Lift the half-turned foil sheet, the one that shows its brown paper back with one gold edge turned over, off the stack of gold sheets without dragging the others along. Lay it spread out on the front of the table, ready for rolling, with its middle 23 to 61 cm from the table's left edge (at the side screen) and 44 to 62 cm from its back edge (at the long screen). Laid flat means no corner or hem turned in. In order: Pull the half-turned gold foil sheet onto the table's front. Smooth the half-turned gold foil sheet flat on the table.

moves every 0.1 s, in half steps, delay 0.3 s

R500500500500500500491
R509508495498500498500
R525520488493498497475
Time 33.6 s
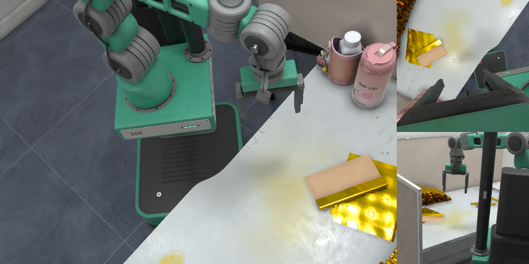C559 R503707380500600500400500496110e424625427

R542540480489494494500
R556562472483490492461
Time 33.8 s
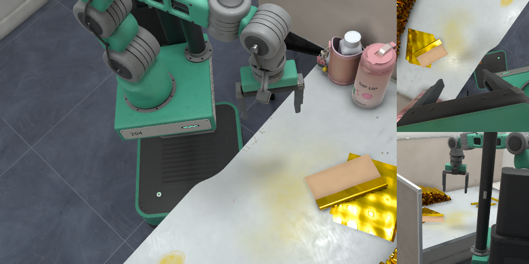C559 R504707380500600500400500496110e424625427

R562580467478490491500
R564588468475488494465
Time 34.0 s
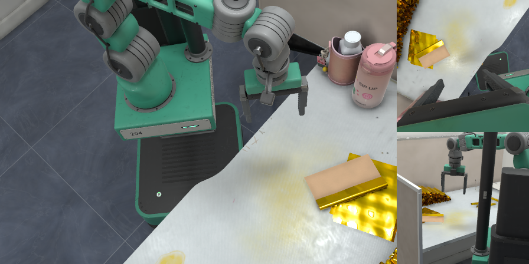C559 R507710378502600497400501495107e426625426

R560592469473488494500
R560594469473486496470
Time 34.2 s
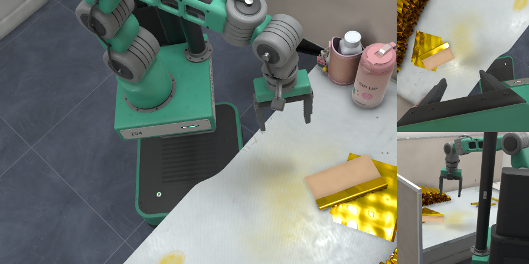C559 R513717375504600491400504491089e430626425

R556592468471484496500
R554592470471484498483
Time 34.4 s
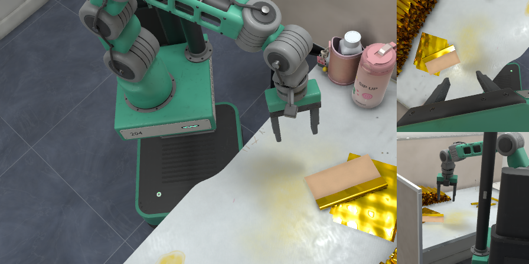C559 R519726372507598483401504487071e435628423

R545580475473484498500
R536562481480488499500
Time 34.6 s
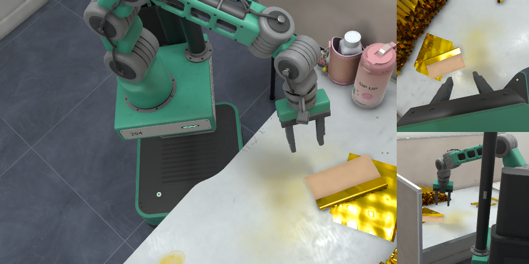C559 R525736369508596475402503481053e442631422

R521536489488492498500
hold
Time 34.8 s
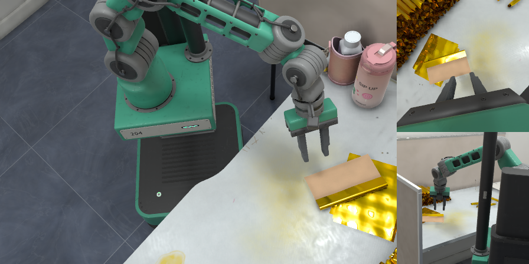C559 R530745366510594466403501476040e449634421

hold
hold
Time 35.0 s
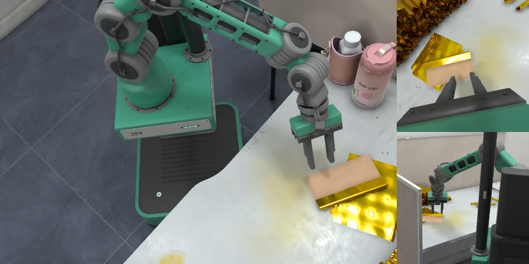C559 R533751364511591461404500472040e454638420

hold
R505522493
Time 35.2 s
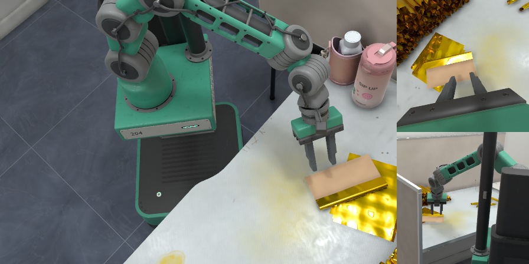C559 R534752364512591460404500471040e456639420

R508542489500502500500
R508554489
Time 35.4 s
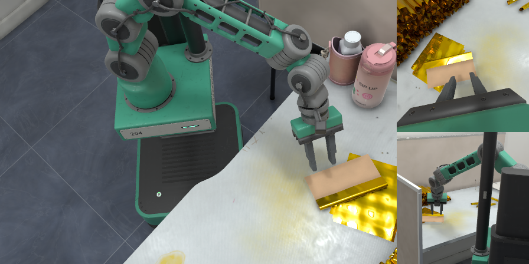C559 R534752364512591460404500471040e456639420

R507550493
R503544495498502498500
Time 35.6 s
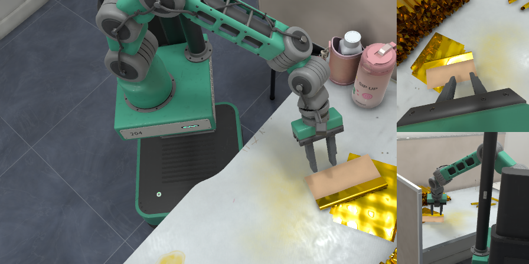C559 R535755363512591460404500471040e456639420

R502534498
R500518500
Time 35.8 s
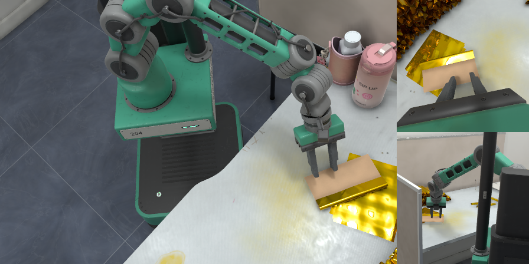C559 R536760362512591460404500472040e460642419

hold
hold
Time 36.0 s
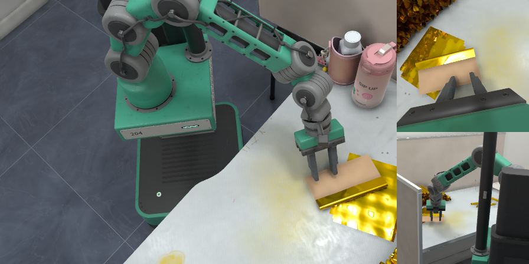C559 R536765362511591459404500473040e462645418

hold
R502504502502500502490
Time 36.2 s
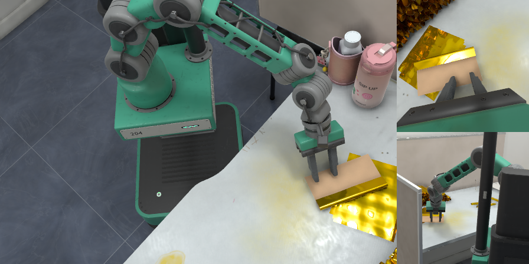C559 R536766362512590459404500473040e463646418

R507506503502500502490
R508506503500500500490
R509506505500500500490
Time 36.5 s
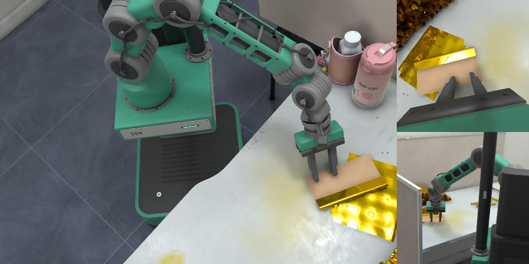C559 R536766362512590459404500473040e463645418

R507506503500500500490
R508506503500498500490
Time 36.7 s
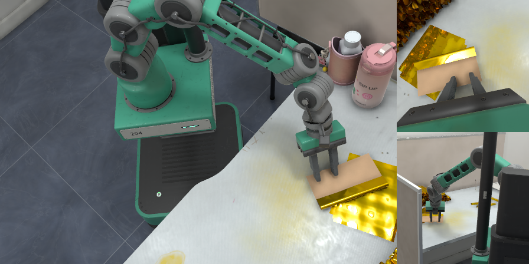C559 R537766362512591459404500473033e464646417

R509506505500498500490
R509506505502500500490
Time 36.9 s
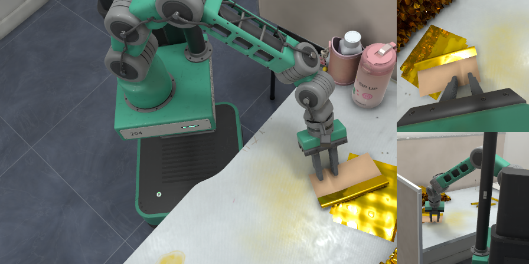C559 R538766362512590459404500473030e464646418

R508506503502500502490
R508506503500500502490
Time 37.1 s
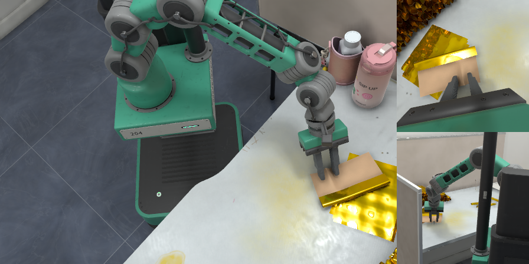C559 R539766362512590459404500472023e465647418

R507506503500500500490
R502502502
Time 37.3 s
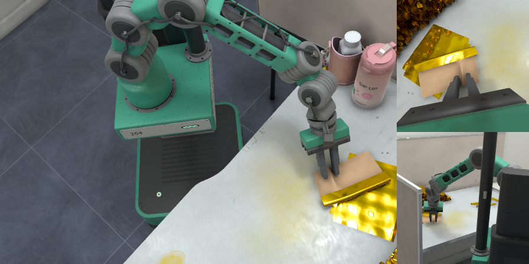C559 R540766363512591459404501473020e465647418

R498484500500500500493
R498460500500500500495
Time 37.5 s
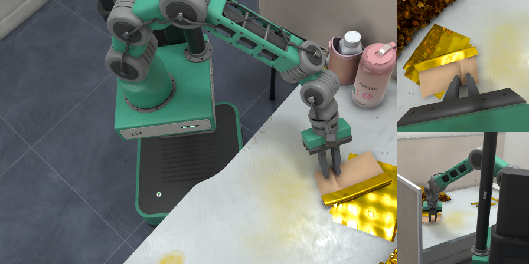C559 R541766363512591459404500472020e466647418

R500430502
R500418500
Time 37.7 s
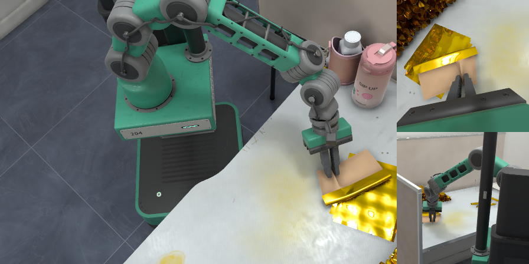C559 R541766363512590459404500473010e466648418

R500426500
R500446500
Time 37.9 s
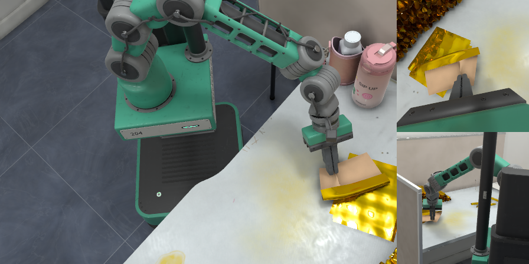C559 R541760363512590459404500472002e464646418

R498472500
hold
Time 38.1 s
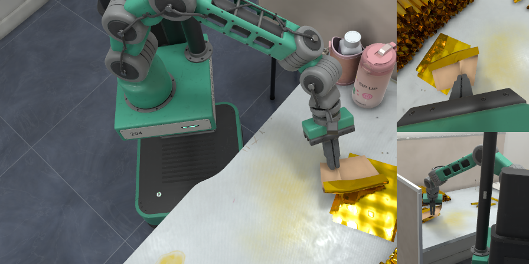C559 R541752363512590459404501472002e461642420

R500500500500500502500
hold
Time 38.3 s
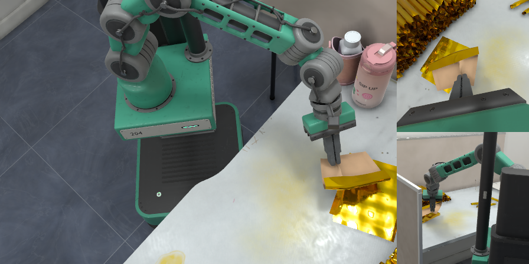C559 R541747363512590459404501472002e459640420

R500500500
hold
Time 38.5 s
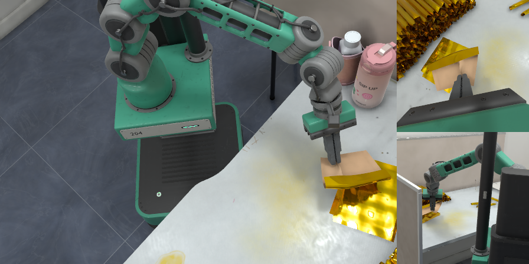C559 R541746363512590459404500472002e458640420

hold
R488502500500496500500
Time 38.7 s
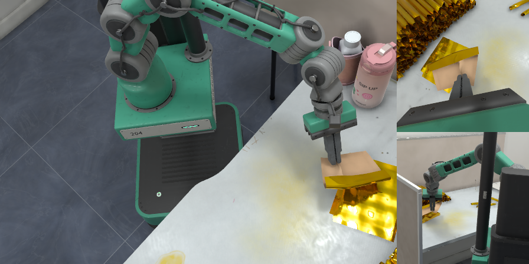C559 R541746363512591459404500472002e459640420

R470502502500488500500
R448502504500476500500
R432504504500468500500
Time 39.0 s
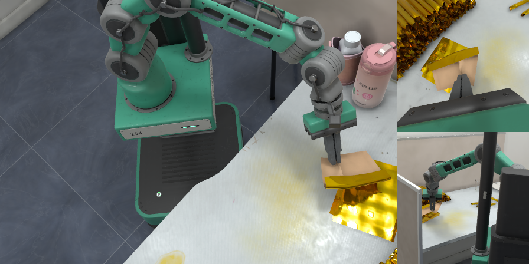C559 R541746363512591459404500472002e459640420

R420506506502466500500
R418506508502464500500
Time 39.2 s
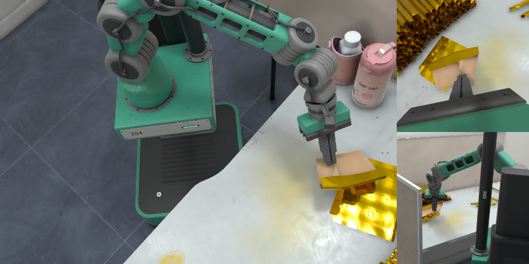C559 R537747363514591460406500467002e456638420

R418506508500464500500
R416508508500464500500
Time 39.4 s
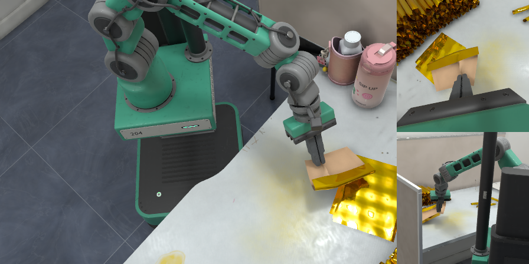C559 R529747364519590462410500455002e449635421

R419514512500468500500
R424526519502474502500
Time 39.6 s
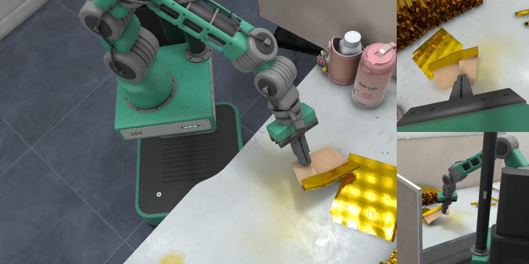C559 R521748365524591465417500444002e440632422

R437538525502482502500
R451546527
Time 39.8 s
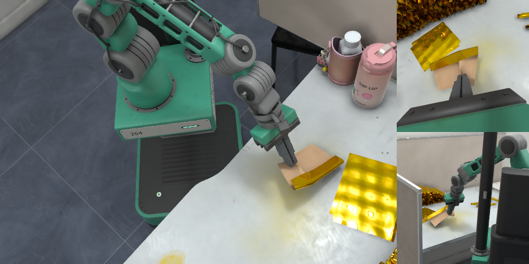C559 R514748365527590467423500436002e432630424

R460548530
R464550530
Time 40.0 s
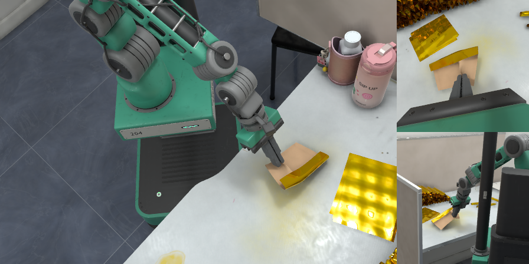C559 R505752368531591471431500428002e426629426

R473546524500500500500
R482540517500498500509
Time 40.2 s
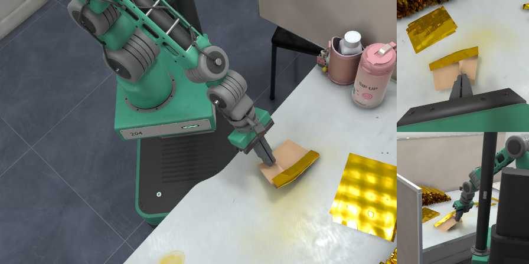C559 R500757371531591472433500426002e424629427

R491526505
R492512497500500500520
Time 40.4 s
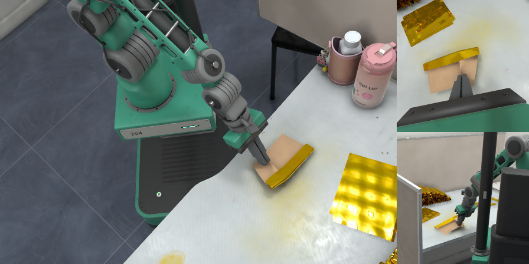C559 R496762374531591472432500426002e424629427

R489506492
R488506490500500502530
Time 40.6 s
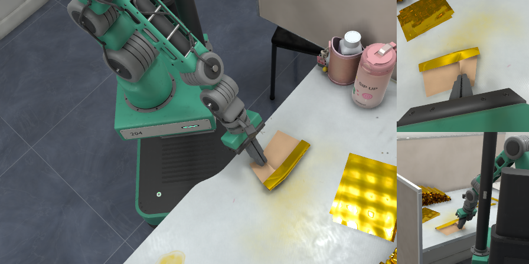C559 R495766375532591472433500426002e426630426

R488506490
R489506492500500500526
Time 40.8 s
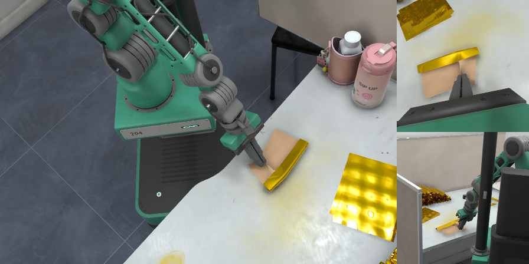C559 R495766375532590472433500426003e426630426

R489506492
R489506492
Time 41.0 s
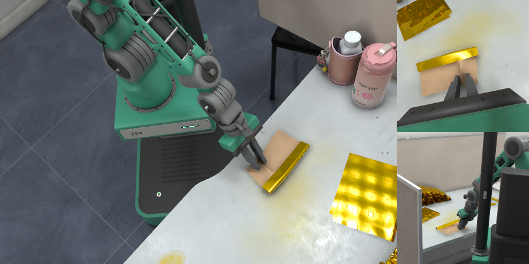C559 R494766373532590472433500426021e426630426

R493506491
R495506495
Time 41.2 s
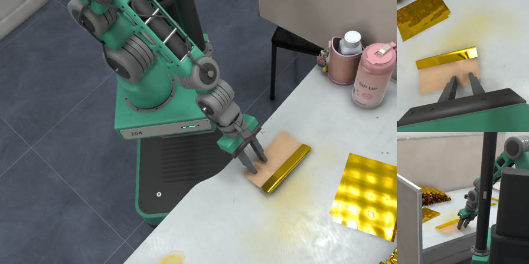C559 R493766373532590471433500426039e425630426

hold
hold
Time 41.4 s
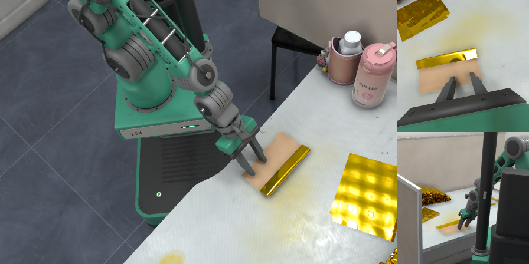C559 R492766372532590471433500426041e425630426

R498484500502500502500
R502464500503498506492
R514456498508492513494
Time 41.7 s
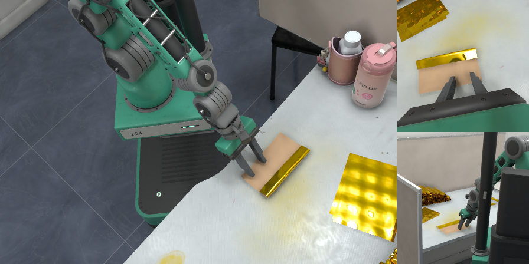C559 R492766371532590471433500426041e425630425

R524466500513486520488
R528478500518482524500
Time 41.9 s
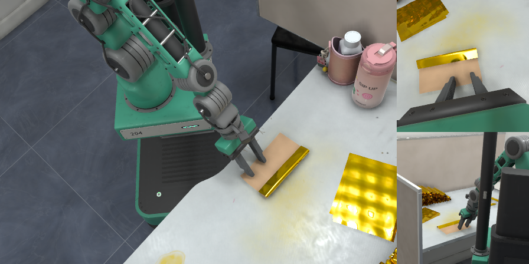C559 R491765372532591472433500426043e424630426

R528486500518482526488
R526490500518482526500
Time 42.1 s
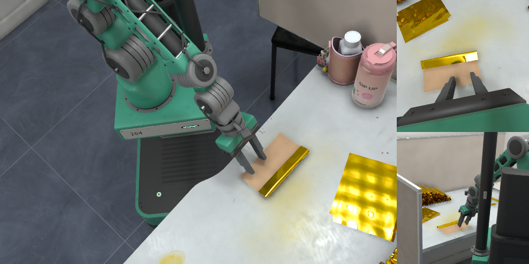C559 R492760372529592474435499424043e423629427

R527490502516482526497
R522490501513484520500
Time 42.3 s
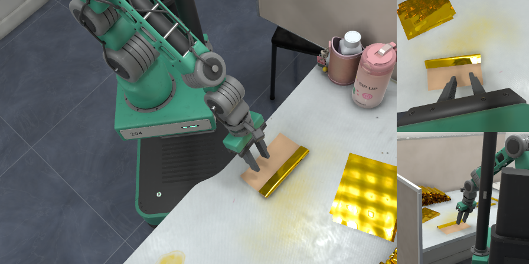C559 R495758372522596482440499420032e426629425

R518494501511484517491
R510496501505472509500
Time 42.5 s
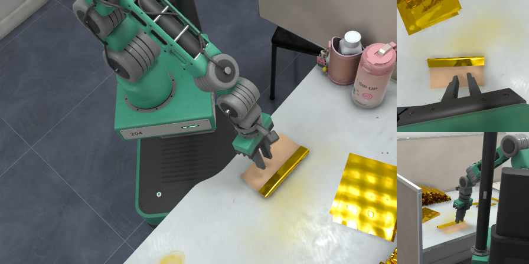C559 R498757372514598489445498416025e431629421

R504498499501454504493
R500500498498434502500
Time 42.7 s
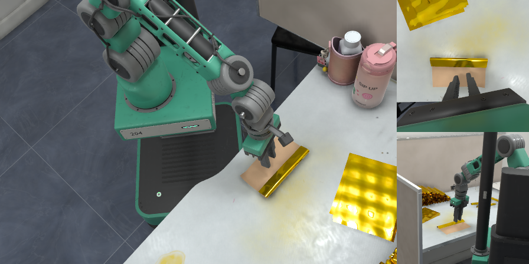C559 R500756372507600494451498413022e436631418

R500500498498420502500
R500500500498412502500
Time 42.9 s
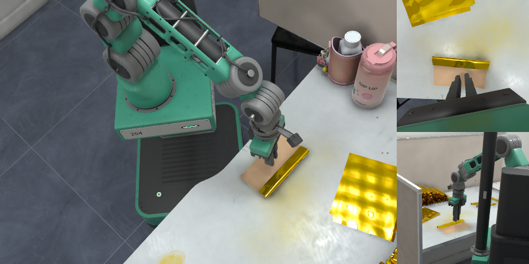C559 R502755372504600497455499411013e438631417

R500500500496412503500
R500500500496410503500
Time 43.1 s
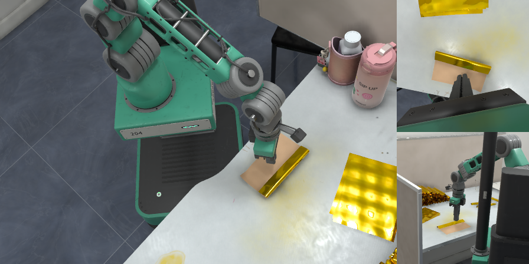C559 R502755372503600497480498402002e439632416

R500500500496412503500
R498500500498428500500
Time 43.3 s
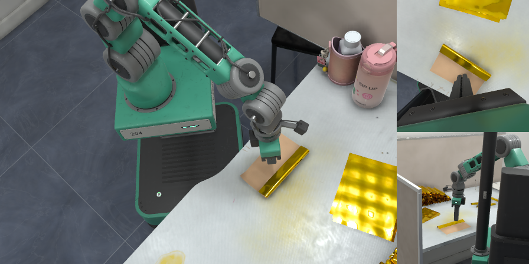C559 R502755372503600498511498401002e439632416

R500500500498448500500
R500500500500472500500
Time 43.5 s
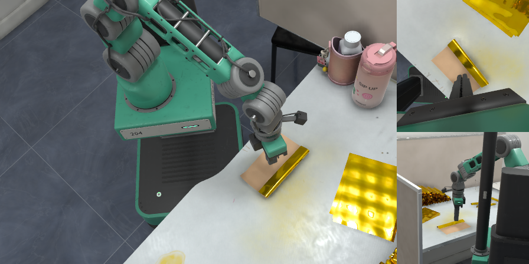C559 R502755372503600497542497409002e439632416

R500500500500490500500
hold
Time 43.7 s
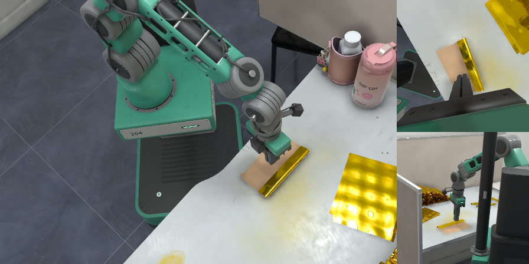C559 R502755372503600497565496424002e438632416

hold
hold
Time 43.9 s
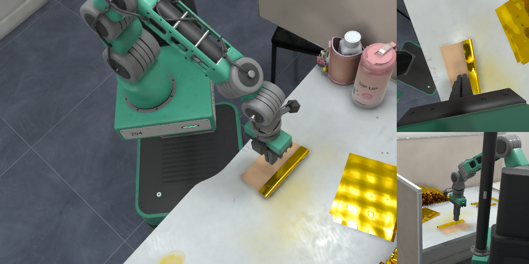C559 R502755372503600498574496432002e438632416

R498520498500504500500
R495538497500510500500
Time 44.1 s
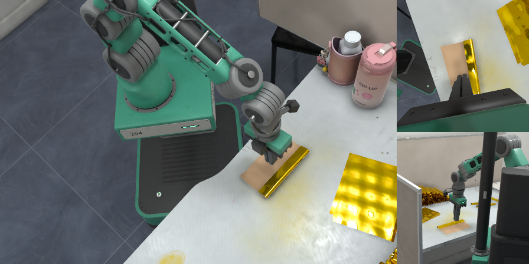C559 R502755372503600498574496433002e438631416

R495546497
R498542498500504500511
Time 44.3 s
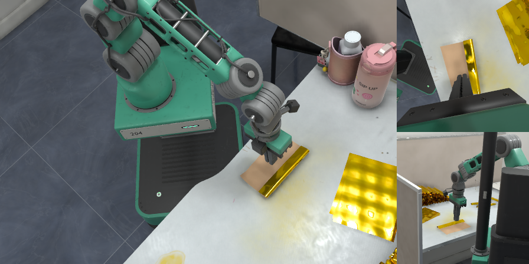C559 R502755372503600497574496433002e438631416

R500536500
R500532500500502500522
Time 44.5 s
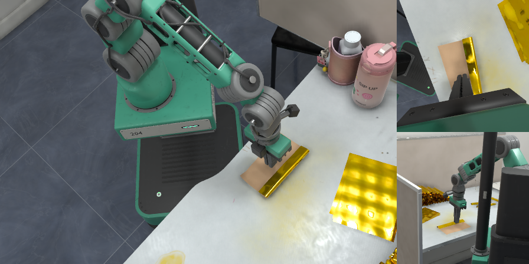C559 R501760371503600498571496430002e440633415

R503518495
R505506493500500502527
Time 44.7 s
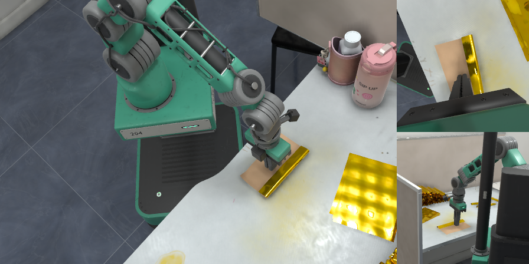C559 R501764371503600498571496429002e442634414

R505508493
R507508493502500502520
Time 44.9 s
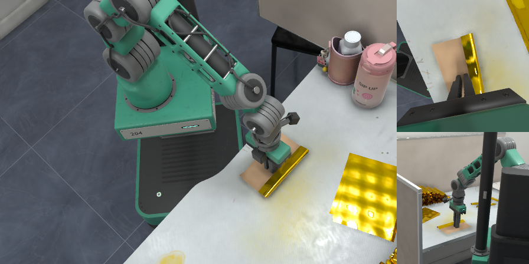C559 R501767371503600497570496429013e444635412

R507508493502500502500
R507508493502500502513
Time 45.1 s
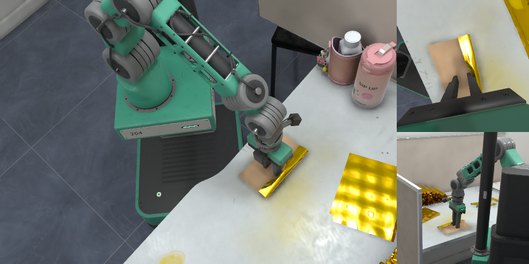C559 R502767370502600498570497429030e445636412

R507506491
R507506493500500500517
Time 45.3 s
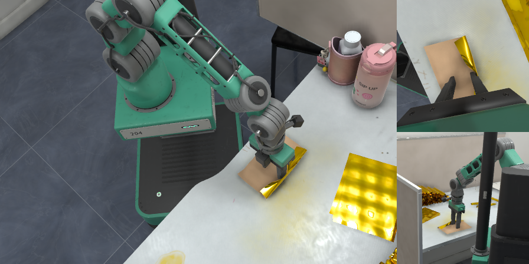C559 R503767369502600498570498429046e446636411

R509506491
R507506491500500500521
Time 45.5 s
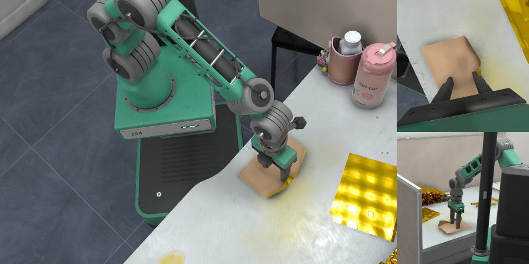C559 R504767368501600499570499429056e447637410

R509506491
R510506488
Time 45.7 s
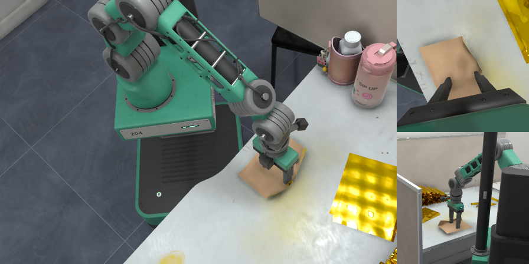C559 R505767367501600499570499429069e447638409

R512506488
R512506486
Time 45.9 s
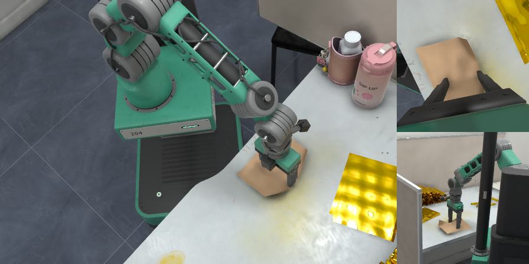C559 R506767366500600500570500429084e448638409

hold
R503502495500500500490
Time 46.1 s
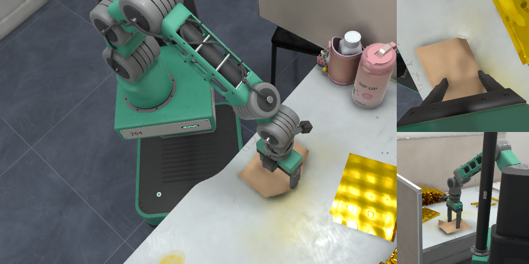C559 R507767365500600500570500429086e449639408

R500484500500500500490
R500462502498500498490
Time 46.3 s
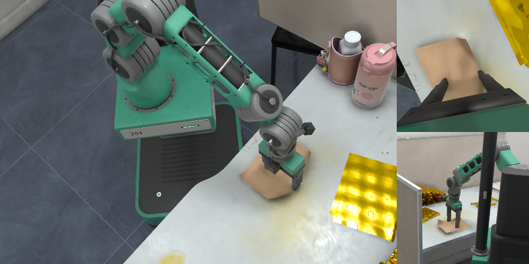C559 R508767364500600500570500429086e450640407

R501448508
R505452518500500500465
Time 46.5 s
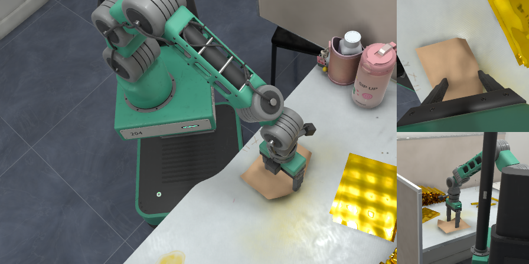C559 R508767364500600500570500429086e450640407

R508468527500500500500
R509484535500500500460
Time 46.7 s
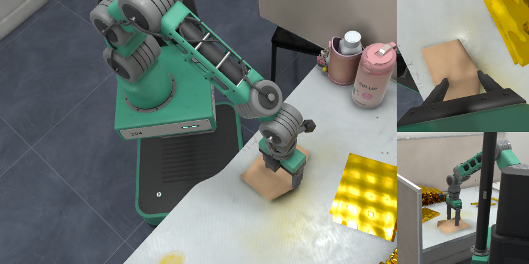C559 R508762364501600499570499429078e449638408

R510496541500500500462
R510500543500500498460
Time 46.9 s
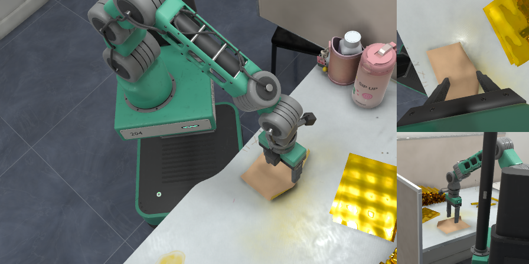C559 R509758366501600499570499429076e446636410

R510500543498500498465
R510502543498500498463
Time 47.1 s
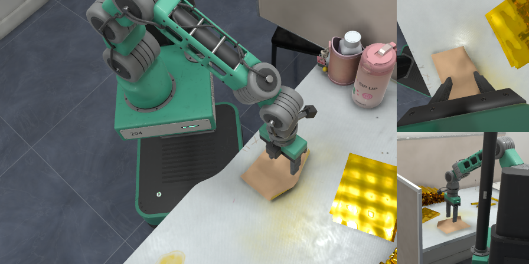C559 R510756370501600499570498429057e445635412

R512512543
R510522539
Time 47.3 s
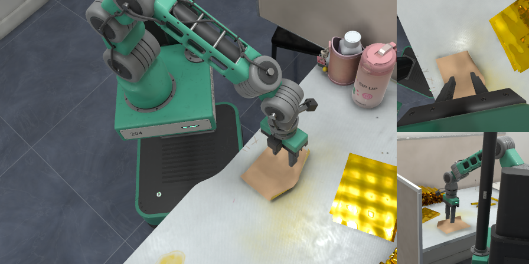C559 R511756375502600498570497429039e445634414

R506534525
R502540512500500498508
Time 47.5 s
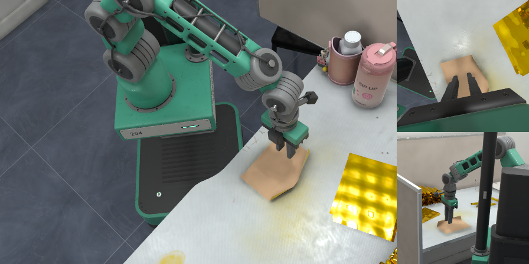C559 R512757379502600497570496429021e445634416

R500542502
R502534500500500500524
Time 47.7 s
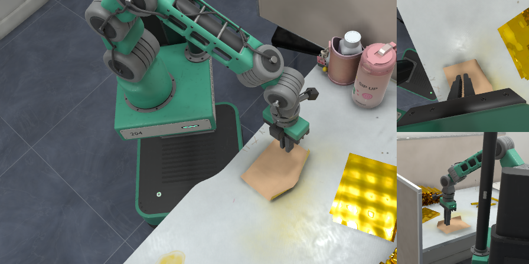C559 R513759383502600497570496429004e445634417

R503522495502500502500
R507508491502500502534
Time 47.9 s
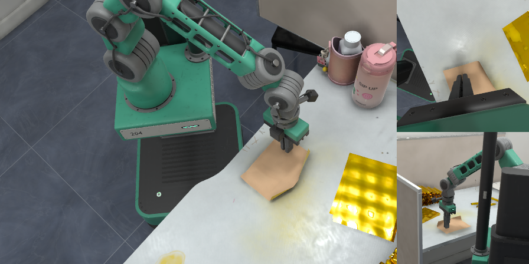C559 R513764384503600497570496429004e447635417

R507506491
R509506491502498502529
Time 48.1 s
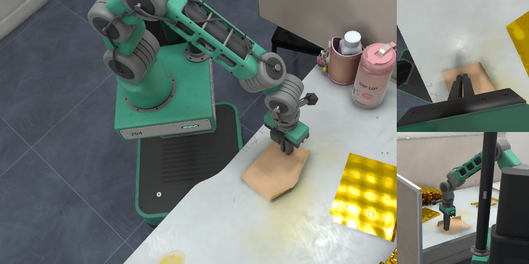C559 R514767383502600497570496429010e449637416

R509506491
R508506489500500502524
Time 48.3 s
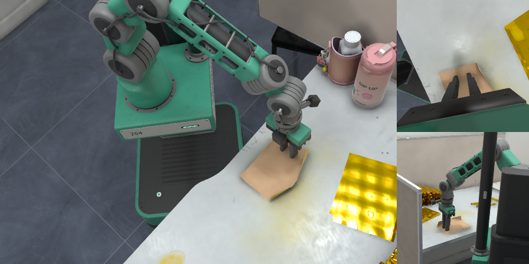C559 R515767382502600498570497429028e450637415

R507506491
R509506491500500500518
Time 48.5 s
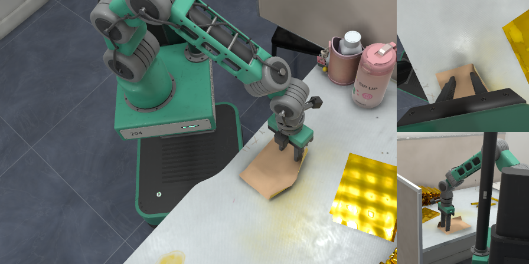C559 R516767381501600499571498429046e451638414

R510506488
R510506488
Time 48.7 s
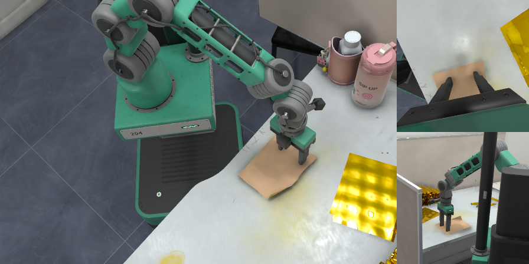C559 R517767380501600499570499429064e453639413

R510506488500500500500
R510506488
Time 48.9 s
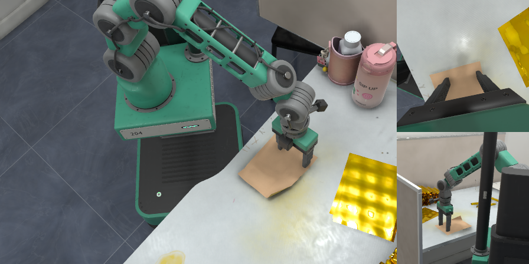C559 R518767379500600499570499429074e453640413

R505506491500500500492
hold
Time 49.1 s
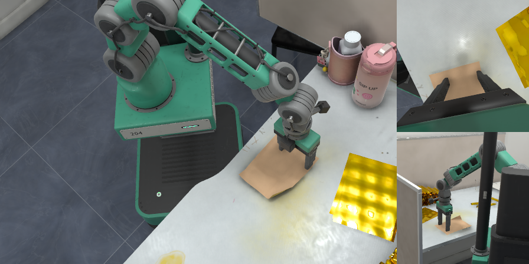C559 R519767378500600500571500429078e454640412

hold
R500506500
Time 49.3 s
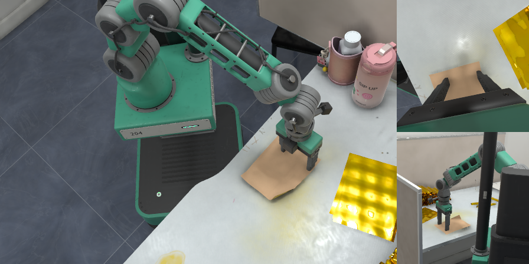C559 R520767377500600500571500429078e455641411

hold
hold
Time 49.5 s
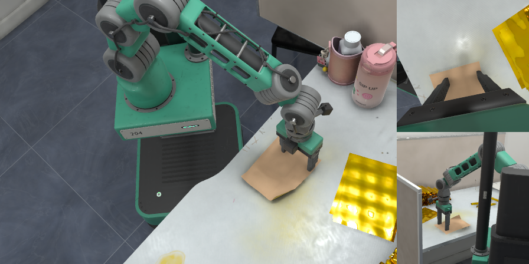C559 R520767377500600500571500429077e455641411

R498494500500500500492
R498470500
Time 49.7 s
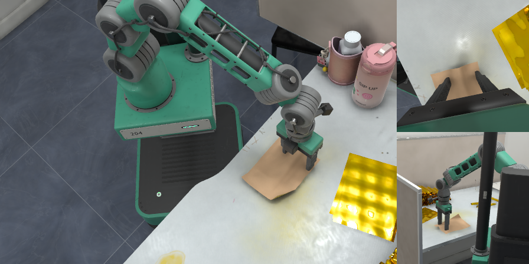C559 R520767377500600500571500429070e456641411

R491450495500500500490
R476444487500500500488
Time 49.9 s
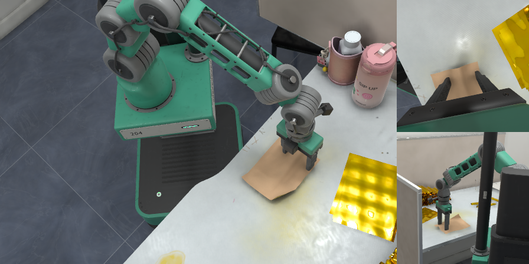C559 R520767377500600500571500429070e456641411

R454460476500500498481
R437478469498500498500
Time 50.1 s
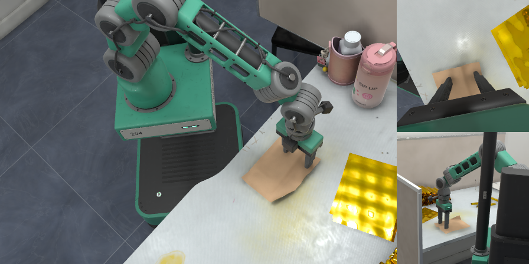C559 R520763377500600500571500429058e454640412

R428494464498500498477
R426500462
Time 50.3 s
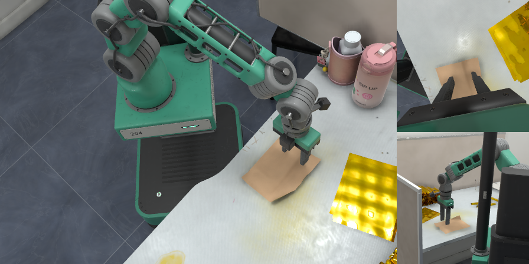C559 R517758375501600500571500429046e451638413

R428506462498500498482
R430514464
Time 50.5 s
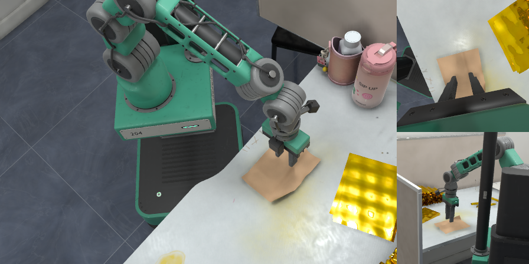C559 R512756373502600499571498429034e446635413

R446526474498500500497
R470538486
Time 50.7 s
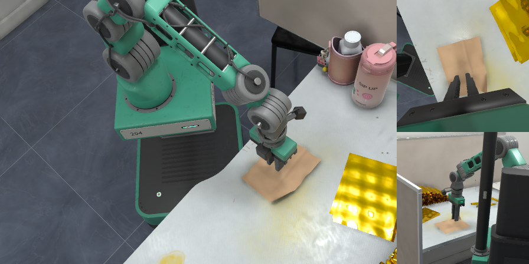C559 R502756368502600499571497429014e442633414

R489544496498500500513
R498542498
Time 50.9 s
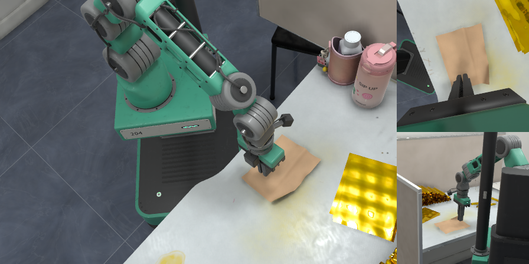C559 R495758364503600498571496429003e438632413

R501530496500500500525
R507514493500500502500
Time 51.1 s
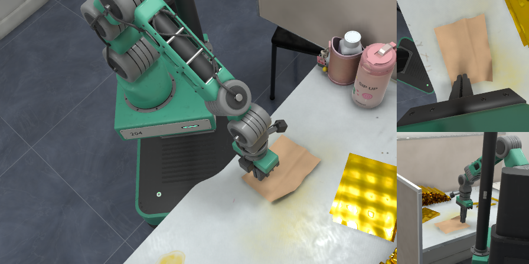C559 R493762363503600498571496429003e438633412

R507508493503500504531
R509508493
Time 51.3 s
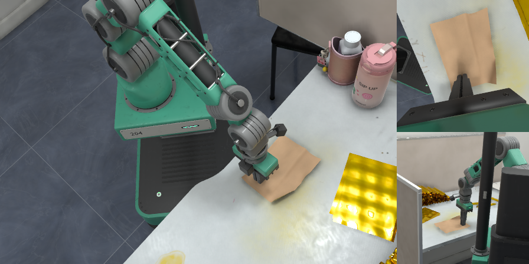C559 R493767363503600498571496429005e440635411

R509508491502502502526
R509508491
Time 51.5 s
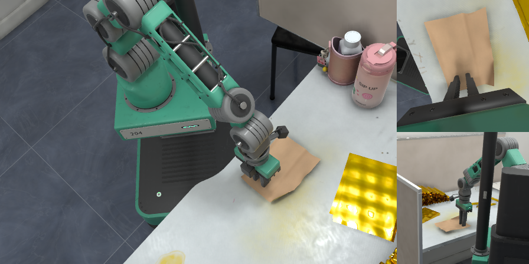C559 R494767362502600498571497429023e441635409

R509508491500500500520
R507506493
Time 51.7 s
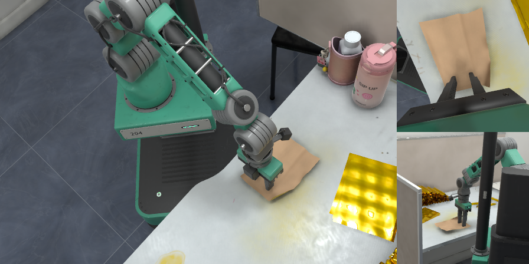C559 R495767361501600499571498429041e443636408

R507506493500500500516
R509506491
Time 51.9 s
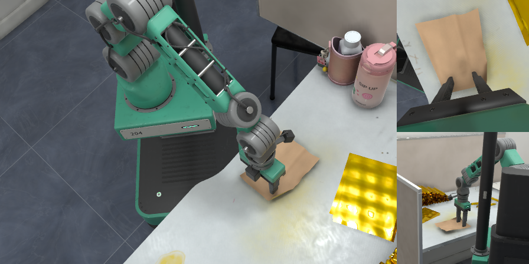C559 R496767360501600499570499429057e444637407

R511508490
R510508488500500500500
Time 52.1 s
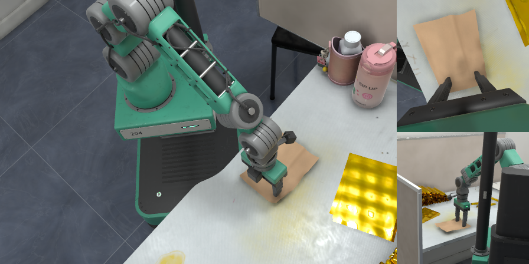C559 R497767359501600499570499429065e444637407

R509508491500500500491
hold
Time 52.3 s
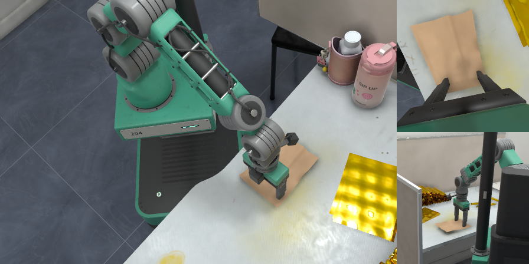C559 R498767358500600500570500429078e445638406

hold
hold
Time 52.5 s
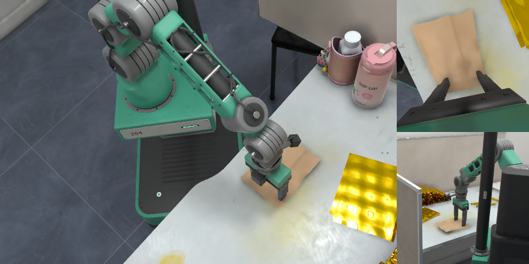C559 R499767357500600500570500429077e446639405

hold
R500508500500500500503
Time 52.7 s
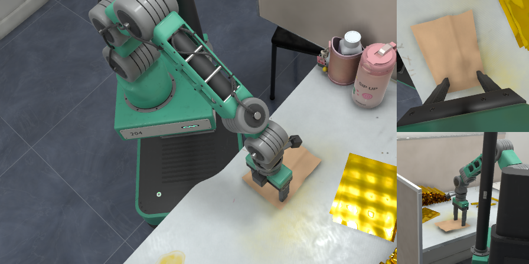C559 R499767356500600500570500429078e447639404

hold
hold
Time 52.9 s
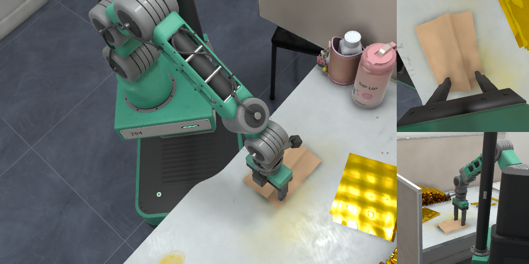C559 R500767356500600500570500429069e447639404

hold
hold
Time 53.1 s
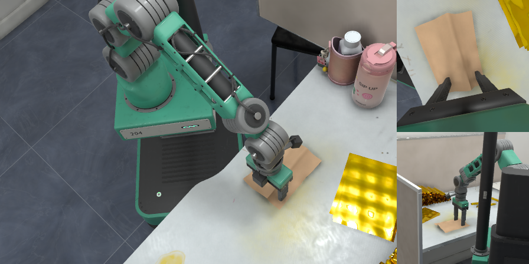C559 R500767356500600500570500429069e447639404

hold
R498486502
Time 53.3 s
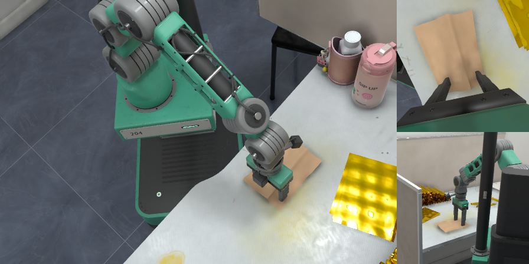C559 R500767356500600500570500429072e447639404

R497462505500500500507
R491432509
R480420517500500500513
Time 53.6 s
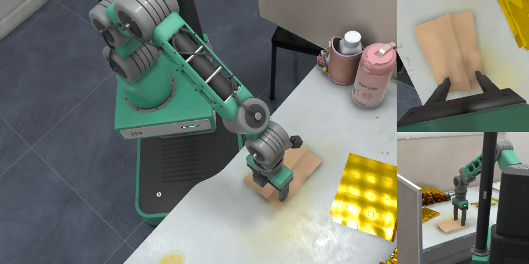C559 R500767356500600500570500429072e447639404

R470416527
R462418534500500500516
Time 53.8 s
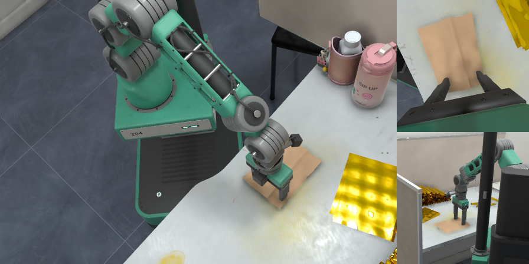C559 R499764356500600500570500429079e445638406

R459418538
R459422536502500502509
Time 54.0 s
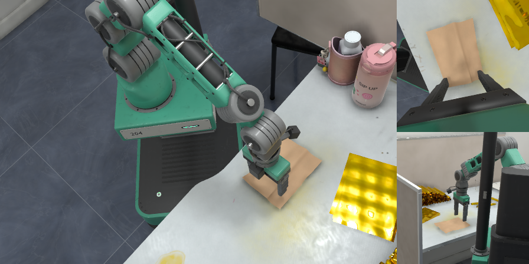C559 R498755358500600500570499429088e441634410

R466436531
R475454522
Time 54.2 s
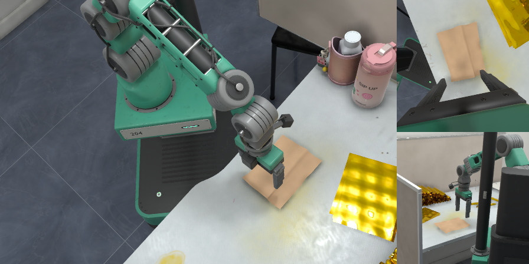C559 R495749360501600499570499429096e435630415

R488476512
hold
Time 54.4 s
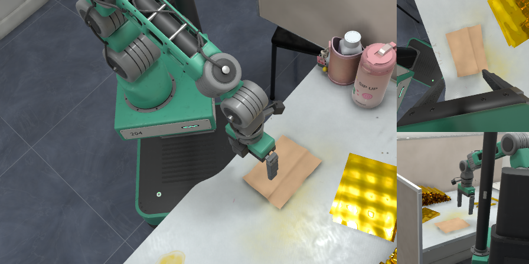C559 R490739365501600499570499429110e428627421

hold
hold
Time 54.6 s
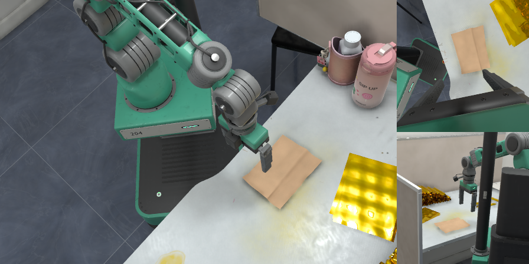C559 R487734368501600500570499429110e424626425

hold
hold
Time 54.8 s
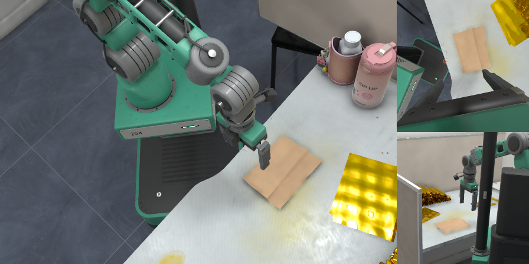C559 R487733368500600500570500429110e424626425

hold
hold
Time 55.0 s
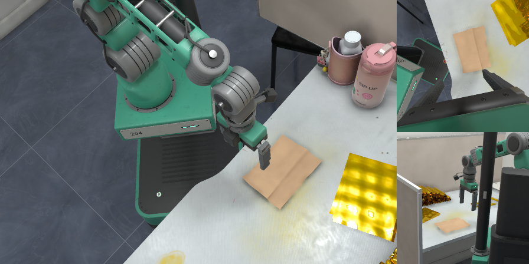C559 R487733368500600500570500429110e424626425

hold
hold
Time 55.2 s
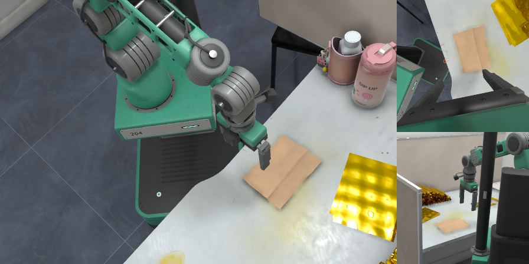C559 R487733368500600500570500429110e424626425

hold
hold
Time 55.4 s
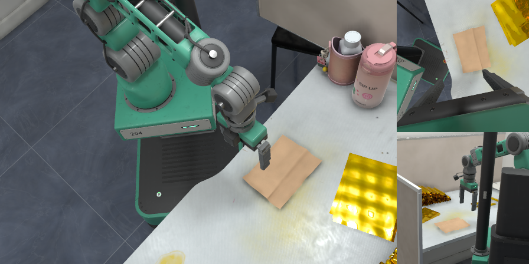C559 R487733368500600500570500429110e424626425

hold
hold
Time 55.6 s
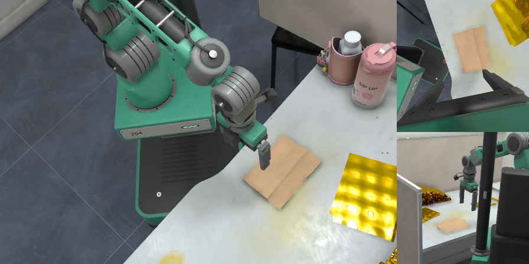C559 R487733368500600500570500429110e424626425

done
